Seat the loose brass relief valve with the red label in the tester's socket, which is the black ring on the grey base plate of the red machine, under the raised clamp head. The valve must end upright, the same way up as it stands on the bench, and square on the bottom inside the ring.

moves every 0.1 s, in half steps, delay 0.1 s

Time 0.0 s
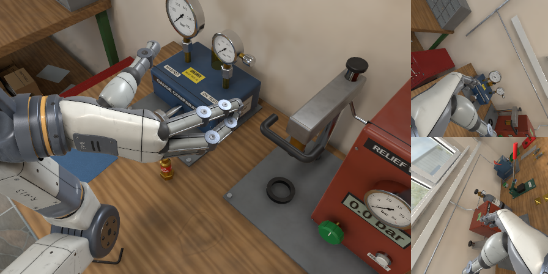C552 R499564322564501577575521438096t515488623i521606624m504606625r487607622l472604602e457626306 L376573372599510490494462408096t515512623i521394624m504394625r487393622l472396602e326614313

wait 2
Ri501500500r500489501l500498501
Ri502500500m501500500r500458494l502476507
Ri502500500m502500500r502437467l506446496
Rm502500500r503450448l507440468
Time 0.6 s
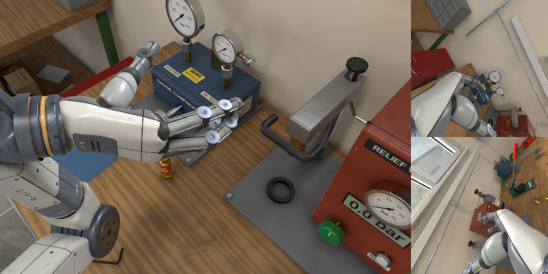C552 R499564322564501577575521438096t515488623i523605624m505606625r488561613l474576609e457626306 L376573372599510490494462408096t515512623i521394624m504394625r487393622l472396602e326614313

Rl505463455
Rl501490465
Rl500500486
Rt500501500i500499500m500499500r500501495l500501494
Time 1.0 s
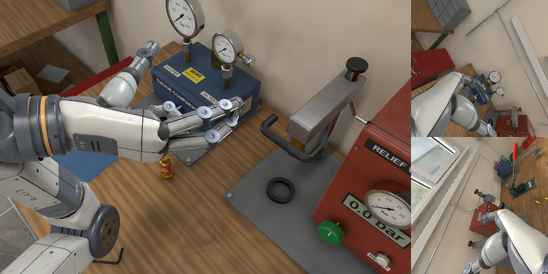C552 R499564322564501577575521438096t515488623i523606624m506606625r490539571l478539564e457626306 L376573372599510490494462408096t515512623i521394624m504394625r487393622l472396602e326614313

R503510511498496499500t500512501i500485501m500488500
R506528529492492500500
R508548550487486500500t500514501i501487500m500488500
R510566565483482501500t500512500i501489500m500488500
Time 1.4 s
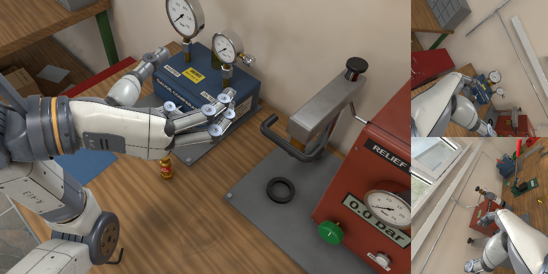C552 R500570328559505581579517441077t515501624i523590625m506594625r490540566l479539560e456631303 L376573372599510490494462408096t515512623i521394624m504394625r487393622l472396602e326614313

R509578569481478501500t500512500i500495500m500488500e495554453
R507584567479476500500t500505500i500495500m500495500e499552448
R503588559479476500500t499500500i500499500e498548445
R499594554481474501500t500506500i500496500m500498500r500500499l500500499e504546437
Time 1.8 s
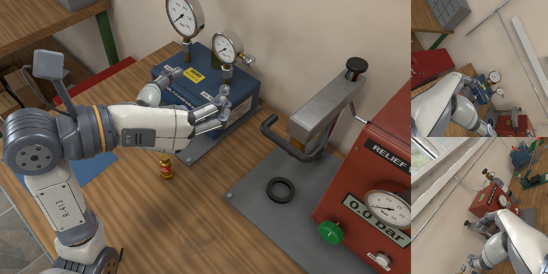C552 R500588343544518588588509454059t515510624i524583625m506585625r490540566l479539560e455642291 L376573372599510490494462408096t515512623i521394624m504394625r487393622l472396602e326614313

R495598544481474501500t500499500i500499500m500499500r500500499l501500500e513544429
R494602536482474499500t501507500i500496500m500495500l500500499e508540423
R488606526482472499500t500499500i499500500m500498500r500500501l500500501e501538421
R483608516483472501500i500501500e500534416
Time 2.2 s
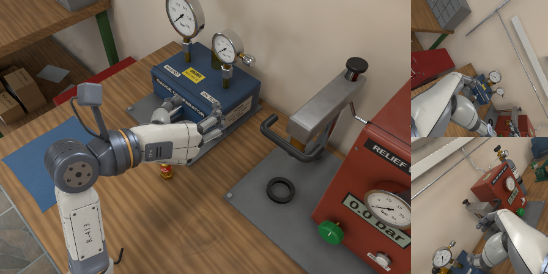C552 R498608351529528592595503469052t515514625i524580625m506581625r490540566l479539559e457649280 L376573372599510489494462408096t515512623i521394624m504394625r487393622l472396602e326614313

R478606504484472499500t500498500i500501500e501526413
R475606494484472499500e501520406
R474604490485472500500e503510407
R474602488485472500500e505502412
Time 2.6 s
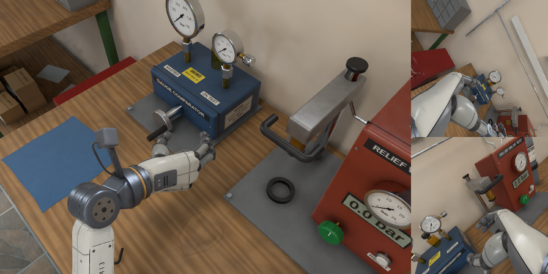C552 R493631351510539592599500489054t515512625i524581625m506581625r490540567l479539560e457655260 L376573372599510489494462408096t515512623i521394624m504394625r487393622l472396602e326614313

R474604490485470500500e509496419
R475608493485470500500e514492431
R479602500488472498500e519490451
R481596509490474499500e521490473
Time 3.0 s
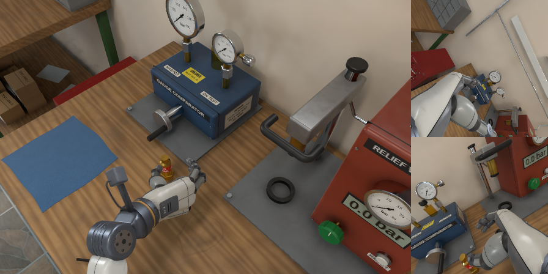C552 R486657350488549586599499514054t515512625i524581625m506581625r490540567l479539560e460654241 L376573372599510490494462408096t515512623i521394624m504394625r487393622l472396602e326614313

R486580519491478502500e522492496
R496556528494484500500e525492514
R499530523496490499500
hold
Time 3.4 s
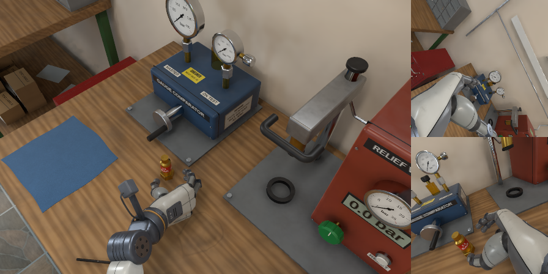C552 R483669354478552582597500526054t515512625i524581625m506581625r490540567l479539560e463653241 L377573372599510490494462408096t515512623i521394624m504394625r487393622l472396602e326614313

hold
R500498500
hold
R499500504t500505500i500495500m500495500
R493500517t500506500i500497500m500497500r500500499l500500499
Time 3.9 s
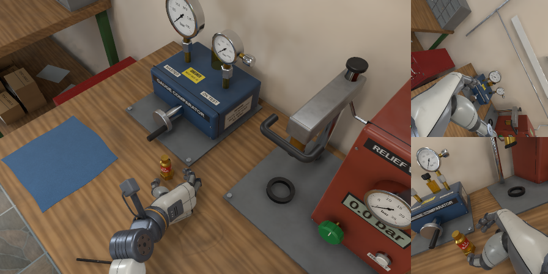C552 R483670355477553582596500527054t515512625i524581625m506581625r490540567l479539560e464653242 L376573372599510490494462408096t515512623i521394624m504394625r487393622l472396602e326614313

R487500530t500504500i500496500m500496500
R486500533502500501500t500506499i500497499m500497499
R488502528t501511498i500493499m500493498r500500497l501500497
R490500520t499500500i500499500m500499500r500501500l501500500
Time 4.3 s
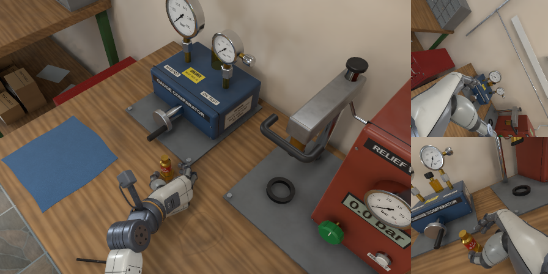C552 R481670360477552582596500527043t515518624i524576625m506576625r490540566l478539559e462654247 L376573372599510490494462408096t515512623i521394624m504394625r487393622l472396602e326614313

R494500515t500505499i500497500m500497500r500501500
R496500507t499497501i500501501m500502501r500500502l500500502
Rt500505500i500497500m500497500r499500500l499500500
Rt500498500i500501500m500500501r500500501l500500501
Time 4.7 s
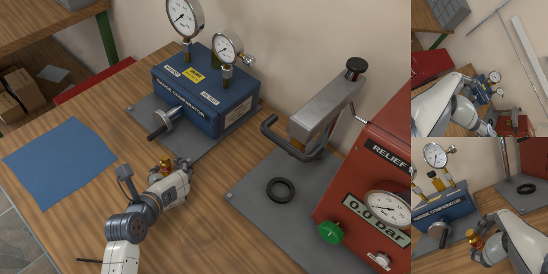C552 R479670363477552582596500527035t515523624i524573625m506573625r490540566l479539559e461655250 L376573372599510490494462408096t515512623i521394624m504394625r487393622l472396602e326614313

R500500500t500505499i500497499m500497499r500500499l500500499
Rt500503500i500496500m500495500r500500501l501500500
Rt500502501i500497501
Rt500501501i500497501m500496501l500500501
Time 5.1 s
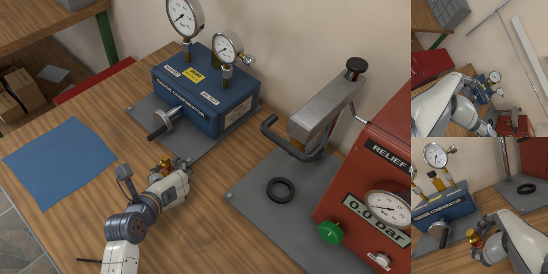C552 R479670363477552582596500527027t515527624i524569625m506568625r490540566l479539559e461655250 L376573372599510490494462408096t515512623i521394624m504394625r487393622l472396602e326614313

Rt500503500i500495500m500496500
Rt500504500i500494500m500495500
Rt500504500i500494500m500495500
Rt500502499i500498499m500499499r500500499
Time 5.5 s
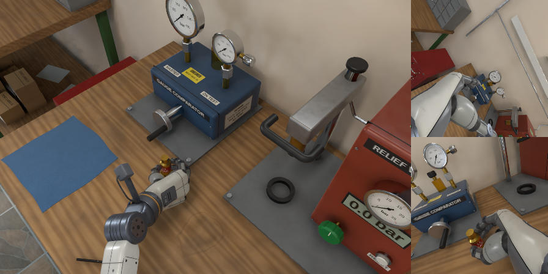C552 R479670363477552582596500527022t515528625i524565626m506564626r490540567l478539560e461655250 L376573372599510490494462408096t515512623i521394624m504394625r487393622l472396602e326614313

Rt501510497i499495498m500497498r500500498l501500498
Rt502518494i499492497m500494496r500500497
Rt502520494i498491497m500492497r500500497l501500497
Ri498490497m500492497r500500497
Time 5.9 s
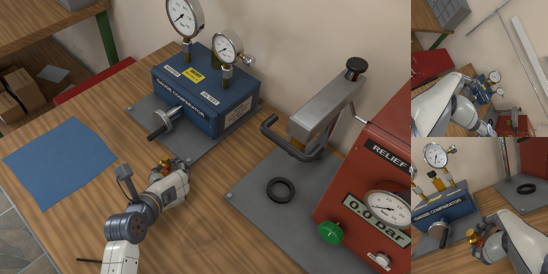C552 R479670363477552582596500527020t515529624i524564625m506563624r490540564l479539558e461655250 L376573372599510490494462408096t515512623i521394624m504394625r487393622l472396602e326614313

Rr500500497l501500497
Rr500500497
Rr500500497l500500498
R500496500i499490497r500500497l500500498
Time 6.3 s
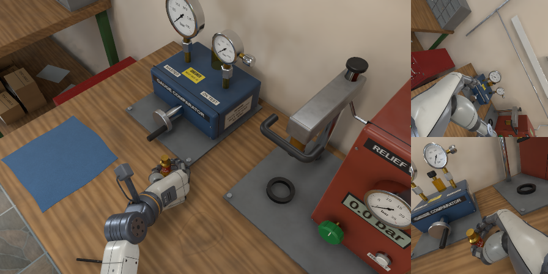C552 R479670363477552582596500527019t515530624i523565625m506563624r490540561l479539555e461655250 L376573372599510490494462408096t515512623i521394624m504394625r487393622l472396602e326614313

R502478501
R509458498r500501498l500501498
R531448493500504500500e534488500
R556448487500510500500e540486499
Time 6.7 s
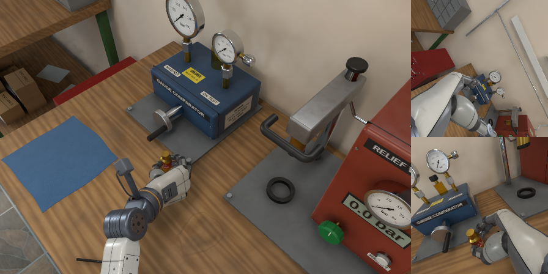C552 R482663362478552582597500526019t515530624i524564625m506563624r490541558l479540552e465653251 L376573372599510490494462408096t515512623i521394624m504394625r487393622l472396602e326614313

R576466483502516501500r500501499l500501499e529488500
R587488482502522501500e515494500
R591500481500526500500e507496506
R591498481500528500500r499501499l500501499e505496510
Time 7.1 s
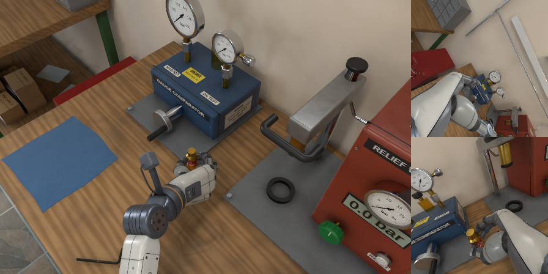C552 R501659359490552585599500511002t516541621i523558623m506558622r490541557l478541551e469652251 L376573372599510490494462408096t515512623i521394624m504394625r487393622l472396602e326614313

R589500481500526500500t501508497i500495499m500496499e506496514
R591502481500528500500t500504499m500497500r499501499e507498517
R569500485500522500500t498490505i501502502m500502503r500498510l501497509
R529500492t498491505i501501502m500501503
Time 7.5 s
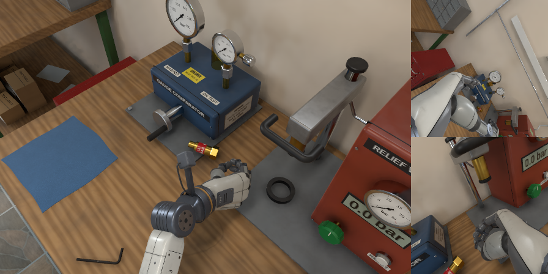C552 R519659355506552585600501493000t516544621i523556624m506555623r490541558l478541553e471651254 L377573372599510490494462408096t515512623i521394624m504394625r487393622l472396602e326614313

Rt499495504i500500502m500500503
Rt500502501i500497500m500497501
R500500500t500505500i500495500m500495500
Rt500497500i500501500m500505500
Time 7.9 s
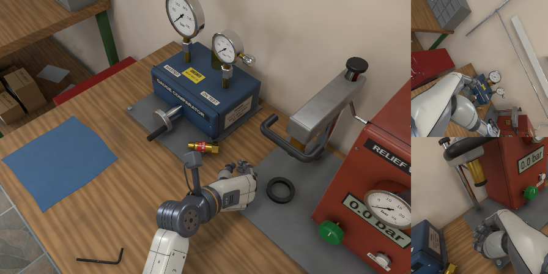C552 R520659355507552585600501492000t515540624i524554625m506553625r490540566l479539560e471651254 L376573372599510490494462408096t515512623i521394624m504394625r487393622l472396602e326614313

R497500503497496497500t500481500i500517500m500516499
R494500505492492491500t500479500i500518500
R494500507488488486500t500484500i500516500m500515500
R491498510486484483500
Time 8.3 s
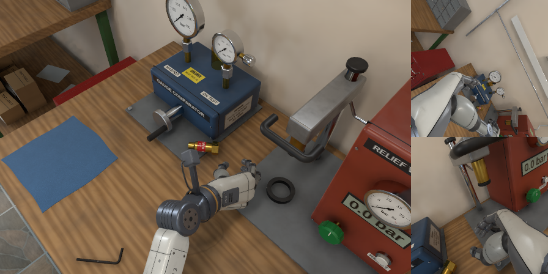C552 R519659356505556583600494497034t515521624i524571626m506570625r490540566l479539560e473650254 L376573372599510490494462408096t515512623i521394624m504394625r487393622l472396602e326614313

R490498512483482480500
R488500513482480478500
R485500514480478477500
R483498516480478477500
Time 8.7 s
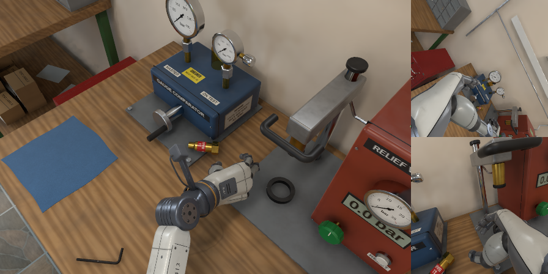C552 R516659358504564577597481511041t515519624i524575626m506575625r490540566l479539560e477647254 L376573372599510490494462408096t515512623i521394624m504394625r487393622l472396602e326614313

R482498518480478477500
R479500521480478477500e530476511
R479500521480480475500e529476515
R479500521478480475500e525478516
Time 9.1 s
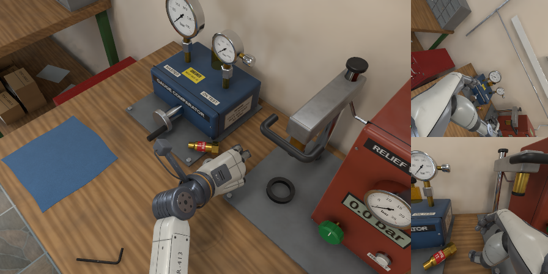C552 R512659362504575566589467531041t515519625i524575626m506575625r490540566l479539560e483643255 L376573372599510490494462408096t515512623i521394624m504394625r487393622l472396602e326614313

R479500523480478477500
R479500523480478477500
R479502523480478477500
R479502523480478477500
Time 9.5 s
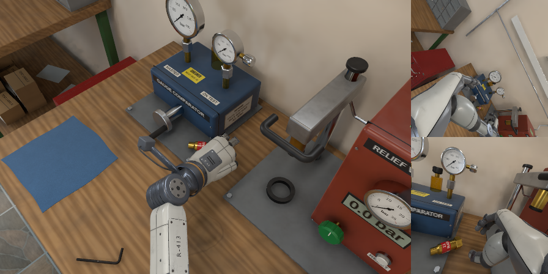C552 R506660368510583554573457553041t515519625i524575626m506575625r490540566l479539560e488637261 L376573372599510490494462408096t515512623i521394624m504394625r487393622l472396602e326614313

R479502523480478477500
R479504523480480477500
R479506523478480477500
R481506521478478477500
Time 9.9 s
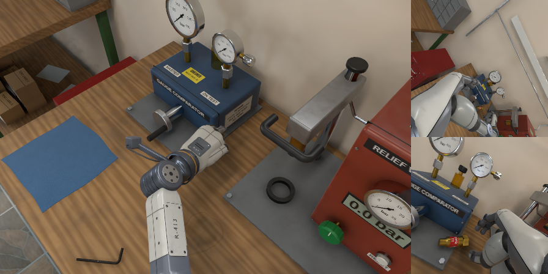C552 R502661372517588545558455568041t515519625i524575626m506575625r490540566l479539560e489635265 L376573372599510490494462408096t515512623i521394624m504394625r487393622l472396602e326614313

R484506520480478477500
R485510521480478477500
R488510519480478477500
R489512517479478479500
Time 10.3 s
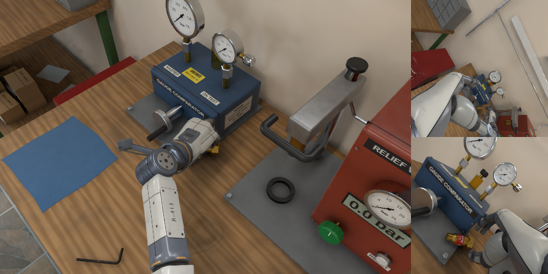C552 R498663376527590534537458583041t515519625i524575626m506575625r490540566l479539560e490632271 L376573372599510490494462408096t515512623i521394624m504394625r487393622l472396602e326614313

R492512514479480479500
R496512513482480478500e502482521
R499514510483482480500
R502512507484484483500
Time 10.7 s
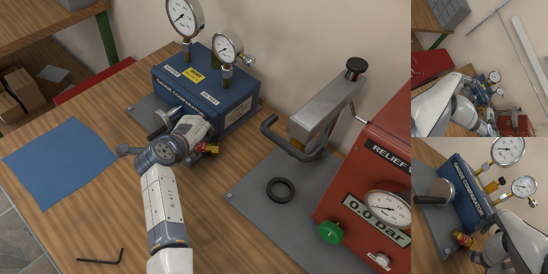C552 R497666379539588526515467593041t515519625i524575626m506575625r490540566l479539560e490628277 L376573372599510490494462408096t515512623i521394624m504394625r487393622l472396602e326614313

R501512504488486486500
R503510505491490489500
R503508503493494494500
R504506501
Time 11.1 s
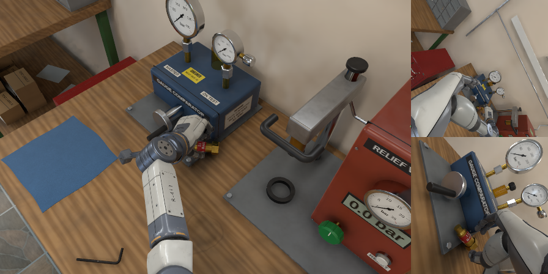C552 R497668380545587523505472596041t515519625i524575626m506575625r490540566l479539560e489627279 L376573372599510490494462408096t515512623i521394624m504394625r487393622l472396602e326614313

hold
R500502500
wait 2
Rt500502500i500499500
R501504502500498500500i500498500m500498500
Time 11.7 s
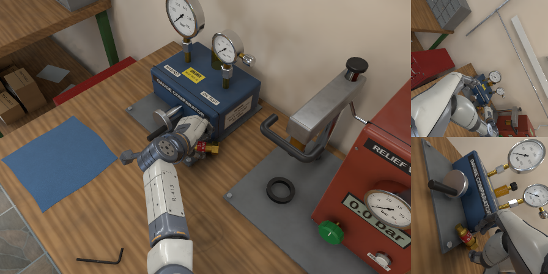C552 R498669380545587522504473596041t515519625i524575626m506575625r490540566l479539560e489627279 L376573372599510490494462408096t515512623i521394624m504394625r487393622l472396602e326614313

R503508505
R503510505
R503510505499500502500
R505508506
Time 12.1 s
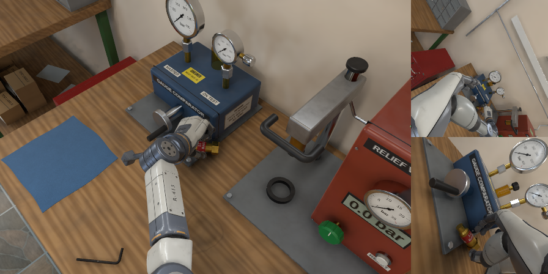C552 R498671381544587523504473596037t515521625i524573626m506573625r490540566l479539560e488627280 L376573372599510490494462408096t515512623i521394624m504394625r487393622l472396602e326614313

R505508506
R503510505502498501500
R501510504
R501510504
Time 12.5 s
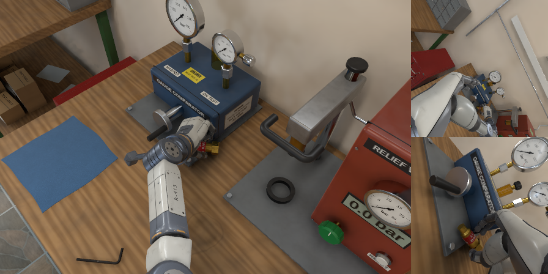C552 R499673383543587524503473596037t515521625i524573626m506573625r490540566l479539560e488628281 L376573372599510490494462408096t515512623i521394624m504394625r487393622l472396602e326614313

R503510505499498502500
R501510504
R501510504501498502500
R501510504
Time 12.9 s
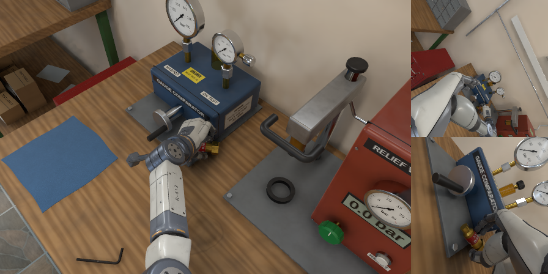C552 R499675384542587524502473596037t515521625i524573626m506573625r490540566l479539560e487628282 L376573372599510490494462408096t515512623i521394624m504394625r487393622l472396602e326614313

R501510502499498502500
R501510504499498502500
hold
R500504500m500502501
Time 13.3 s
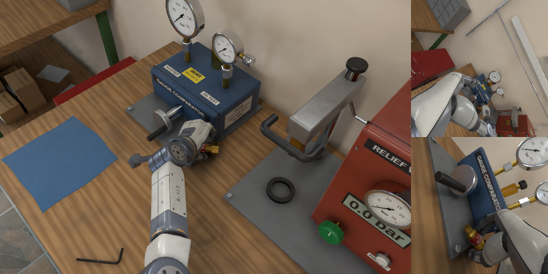C552 R499677384541588525501473596036t515521625i524573626m506571625r490540566l479539560e486629282 L376573372599510490494462408096t515512623i521394624m504394625r487393622l472396602e326614313

Rt500501500i500498500m500501501
R502502501t500505500i500494500m500496501
Rm500495500
Rt500505500i500494500m500494500
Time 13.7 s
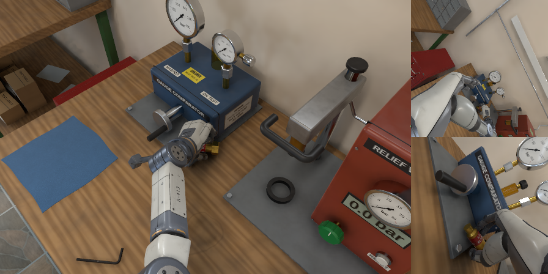C552 R499677384541588525501473596029t515524625i524568626m506569626r490540566l479539560e486629282 L376573372599510490494462408096t515512623i521394624m504394625r487393622l472396602e326614313

Rt500505500i500494500m500494500
Rt500505500i500499500m500494500
Rt500501500i500498500m500499500
Rt500506498i499496499m500497498r500500499l500500499
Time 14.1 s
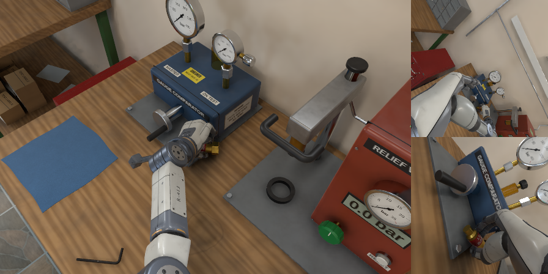C552 R499677384541588525501473596023t515527625i524566626m506565626r490540566l479539560e486629283 L376573372599510490494462408096t515512623i521394624m504394625r487393622l472396602e326614313

Rt501512497i499492498m500494497r500500497l500500497
Rt501516495i499491497m500492496l501500497
Rr500500497
Rt502516495m499492497r500500497l501501497
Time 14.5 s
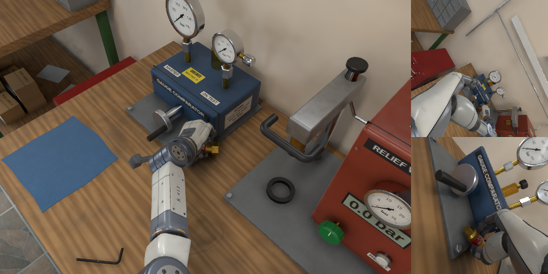C552 R499678384541588525501473596020t515528624i524563625m507564625r490540563l479539557e486629283 L376573372599510490494462408096t515512623i521394624m504394625r487393622l472396602e326614313

hold
Rr500500497l500500498
Rr500501497l500500498
hold
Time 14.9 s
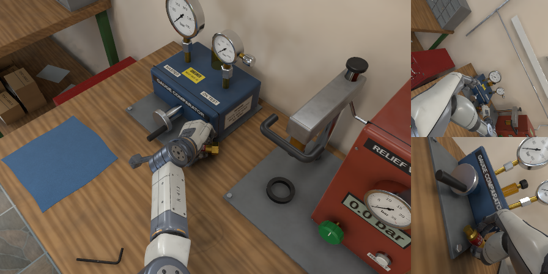C552 R499678384541588525501473596020t515528624i524563625m506564625r490540559l479540554e486629283 L376573372599510490494462408096t515512623i521394624m504394625r487393622l472396602e326614313

R496494499
R494488498i499492498r500501498l500501498
R493480496503502503500
R490474493507506506500
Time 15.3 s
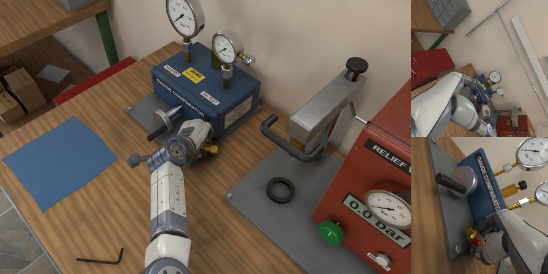C552 R498675384540588525502472596020t515528624i524564625m506564625r490541557l478541552e487628282 L376573372599510490494462408096t515512623i521394624m504394625r487393622l472396602e326614313

R491468489512510510500t501516496r500501499l500501499
R493464483515512513500
R499464481516516515500
R505466476518518518500
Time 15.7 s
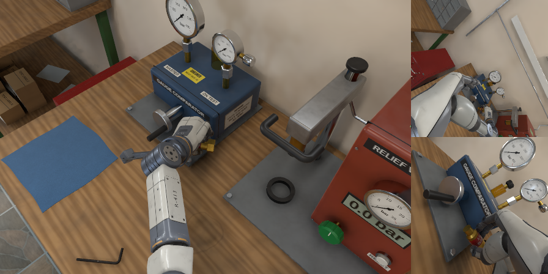C552 R497668381534589530514463592020t515528624i524563625m506563625r490542556l478542551e489629276 L376573372599510489494462408096t515512623i521394624m504394625r487393622l472396602e326614313

R512470474521520519500
R517476472521522519500
R524480470523522521500
R528486471523520521500
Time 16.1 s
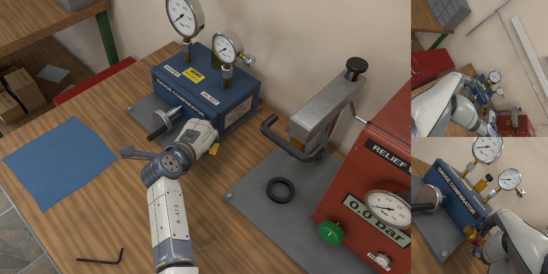C552 R499663375526589538532455583020t515528624i524563625m506563625r490542556l478542551e491630270 L376573372599510489494462408096t515512623i521394624m504394625r487393622l472396602e326614313

R531490472523520519500
R531494472521522519500
R531498472521522521500
R533498474523522521500
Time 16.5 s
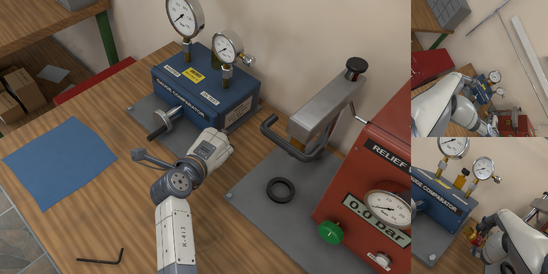C552 R508661369518584551555449566020t515528624i524563625m506563625r490542556l478542551e491634260 L376573372599510489494462408096t515512623i521394624m504394625r487393622l472396602e326614313

R533498474523522521500
R535500475523522521500
R536500477521520519500
R536500477521522519500
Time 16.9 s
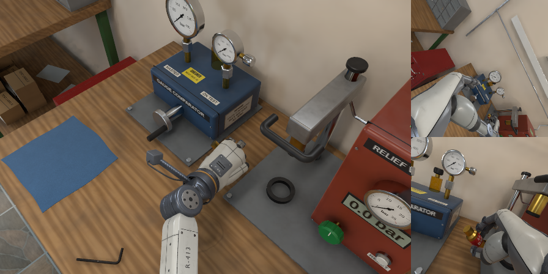C552 R515661364514579560571450549020t515528624i524563625m506563625r490542556l478542551e488637255 L376573372599510489494462408096t515512623i521394624m504394625r487393622l472396602e326614313

R535500479521522521500
R535502481523522521500
R537502482523522519500
R537504482523522519500
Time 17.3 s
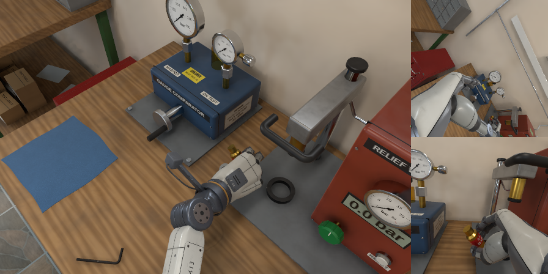C552 R524661359513569571586457526020t515528624i524563625m506563625r490542556l478542551e481644253 L376573372599510490494462408096t515512623i521394624m504394625r487393622l472396602e326614313

R536502484523520521500
R538502486521522521500
R538502486523522521500
R538504486523522521500
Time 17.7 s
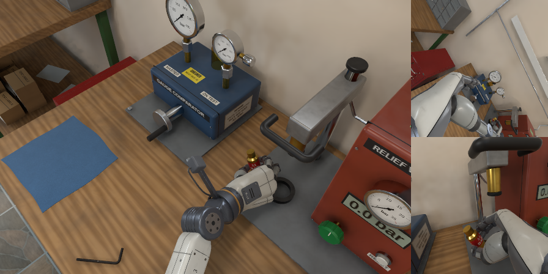C552 R533661356515558580595469505020t515528624i524563625m506563625r490542556l478542551e476648255 L377573372599510490494462408096t515512623i521394624m504394625r487393622l472396602e326614313

R538504486521522519500e485508516
R537504488521520519500e488506519
R535506487520518518500
R533506487518518516500
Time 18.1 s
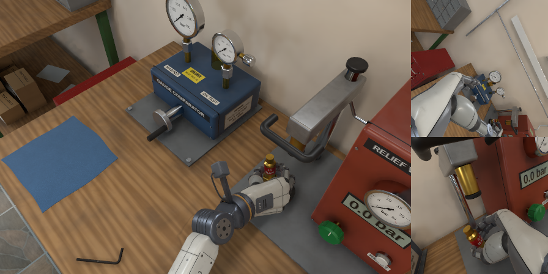C552 R541662354519548586598485487020t515528624i524563625m506563625r490542556l478542551e473649259 L377573372599510490494462408096t515512623i521394624m504394625r487393622l472396602e326614313

R529508488515516513500
R526510491511512512500
R518512495508508509500t503517495i498491497m500493498r499501500
R511514497
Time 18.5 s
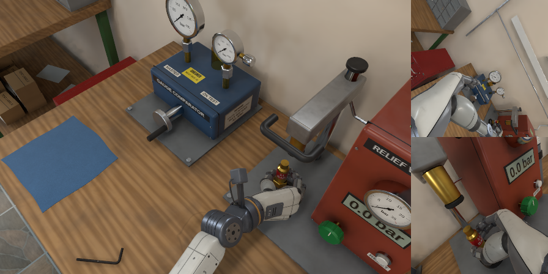C552 R547664352523542588597495477020t515528624i524563625m506564625r490542556l478542551e471650263 L377573372599510490494462408096t515512623i521394624m504394625r487393622l472396602e326614313

R505510497502502501500
hold
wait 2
R501502498
R502504494
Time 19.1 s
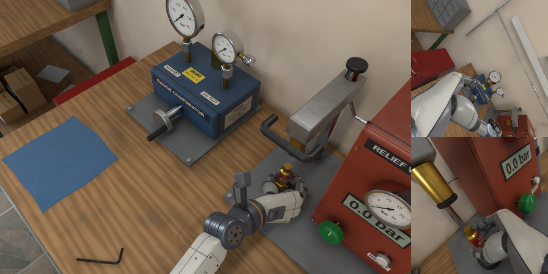C552 R548666352524541588597495476020t515528624i524563625m506564626r489543556l478542551e470650264 L377573372599510490494462408096t515512623i521394624m504394625r487393622l472396602e326614313

R500506492
R500508494
R501510498
R500510500
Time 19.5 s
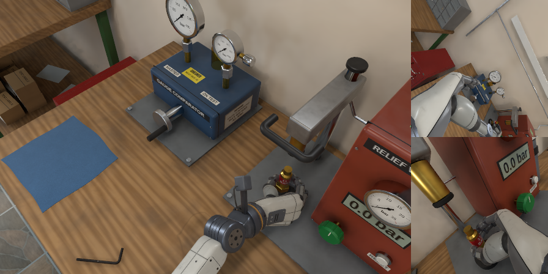C552 R548667350524541588597495476020t515528624i524563625m506564626r489543556l478542551e470650263 L377573372599510490494462408096t515512623i521394624m504394625r487393622l472396602e326614313

R500508500
R500508500
R500510500
R500510500
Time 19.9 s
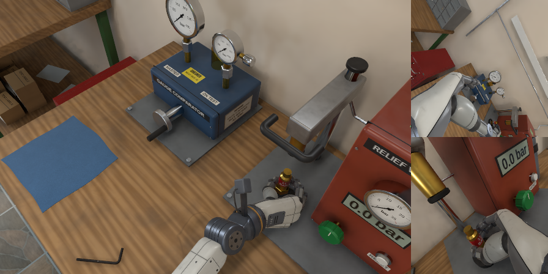C552 R548669350524541588597495476020t515528624i524563625m506564626r489543556l478542551e469650264 L377573372599510490494462408096t515512623i521394624m504394625r487393622l472396602e326614313

R500510500
R500508500
R498508499
R500506500
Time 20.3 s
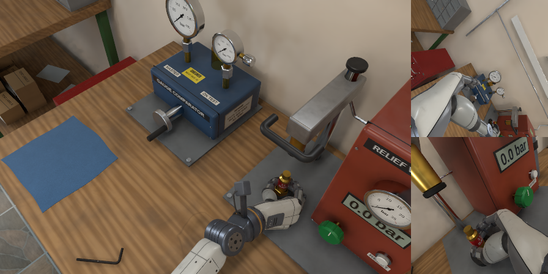C552 R548672350524541588597495476020t515528624i524563625m506564626r489543556l478542551e468650265 L377573372599510490494462408096t515512623i521394624m504394625r487393622l472396602e326614313

R500502500
hold
hold
Rt502510498i499495499m500496499
R500500500t500502500i500499500m500499500
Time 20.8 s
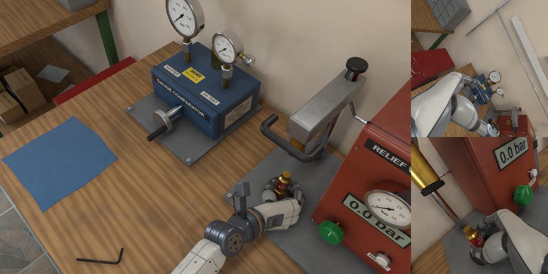C552 R548672350524541588597495476021t515528624i523564626m507564626r489543556l478542551e468650265 L376573372599510490494462408096t515512623i521394624m504394625r487393622l472396602e326614313

Rt500498500i500502500m500502500
Rt500497500i500504500m500504500
Rt500493500i500508500m500509500r500499501l500499501
Rt500489500i500511500m500511500r500500503
Rt500493500r500498506l500499504
Rr500499503l501499503
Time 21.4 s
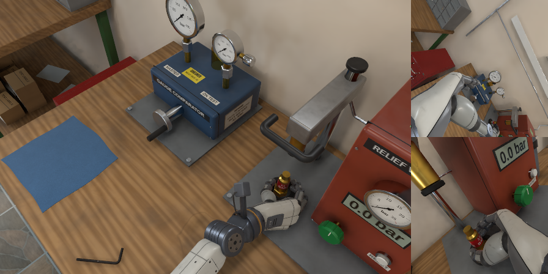C552 R548672350524541588597495476041t515518625i524574626m507574626r490542558l478541552e468650265 L376573372599510490494462408096t515512623i521394624m504394625r487393622l472396602e326614313

Rr501497504l501499506
Rr501498503
R497500495t500492500i500508500m500508500r500499503l501499504
R493496483t500490500i500510500m500510500r500500502l500500502
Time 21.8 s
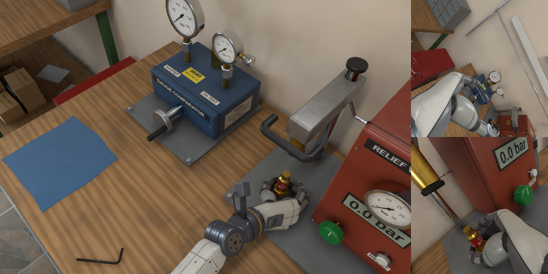C552 R548672350524541588597495476045t515516625i524577626m507577626r490539564l479539558e468651264 L376573372599510490494462408096t515512623i521394624m504394625r487393622l472396602e326614313

R483492468l500500501
R472486454r500501501
R460478444r500501501e485512425
R449472439499498502500e479508417
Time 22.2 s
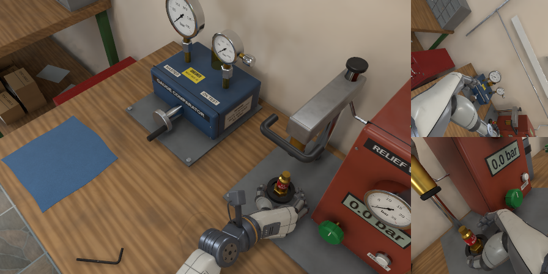C552 R545670344524542588597495476064t514507625i524586626m507586626r490540565l478539559e466653257 L376573372599510489494462408096t515512623i521394624m504394625r487393622l472396602e326614313

R443470439e469506422
R446470444e466504431
R455474455e470502445
R466480467e477500460
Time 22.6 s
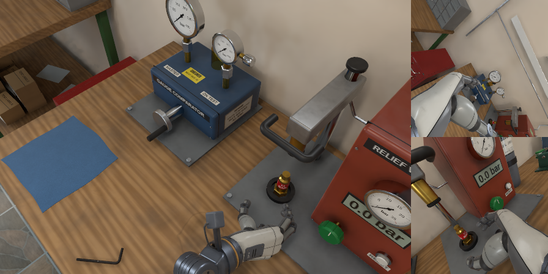C552 R532663329524542587597496476065t514507625i524586626m507587626r490540566l478539559e459654238 L376573372599510489494462408096t515512623i521394624m504394625r487393622l472396602e326614313

R477488481e485498475
R488494490
hold
R502500501502500501500
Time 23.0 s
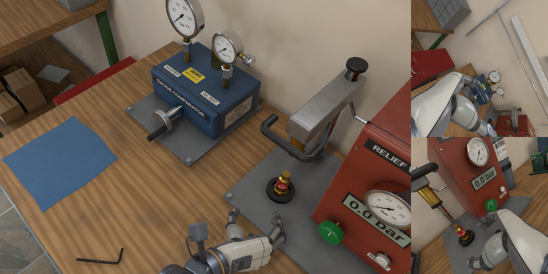C552 R528660325524542588597496476065t514507625i524586626m507587626r490540566l478539559e457654234 L376573372599510489494462408096t515512623i521394624m504394625r487393622l472396602e326614313

hold
hold
hold
hold
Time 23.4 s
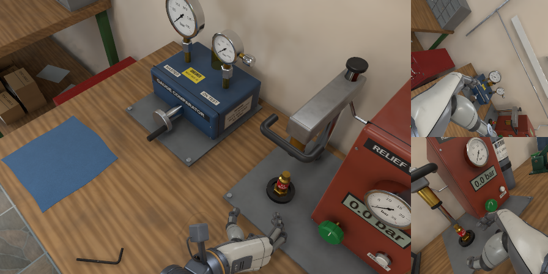C552 R529660325524541588597496476065t514507625i524586626m507587626r490540566l478539559e457654234 L376573372599510490494462408096t515512623i521394624m504394625r487393622l472396602e326614313

hold
hold
hold
hold
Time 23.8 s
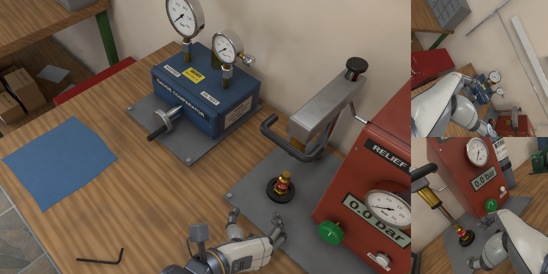C552 R529660325524541588597496476065t514507625i524586626m507587626r490540566l478539559e457654234 L376573372599510490494462408096t515512623i521394624m504394625r487393622l472396602e326614313

hold
hold
hold
hold
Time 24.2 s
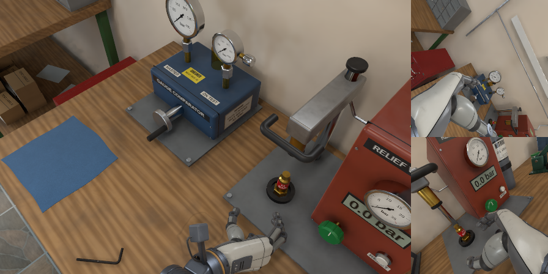C552 R529660325524541588597496476065t514507625i524586626m507587626r490540566l478539559e457654234 L376573372599510490494462408096t515512623i521394624m504394625r487393622l472396602e326614313

done
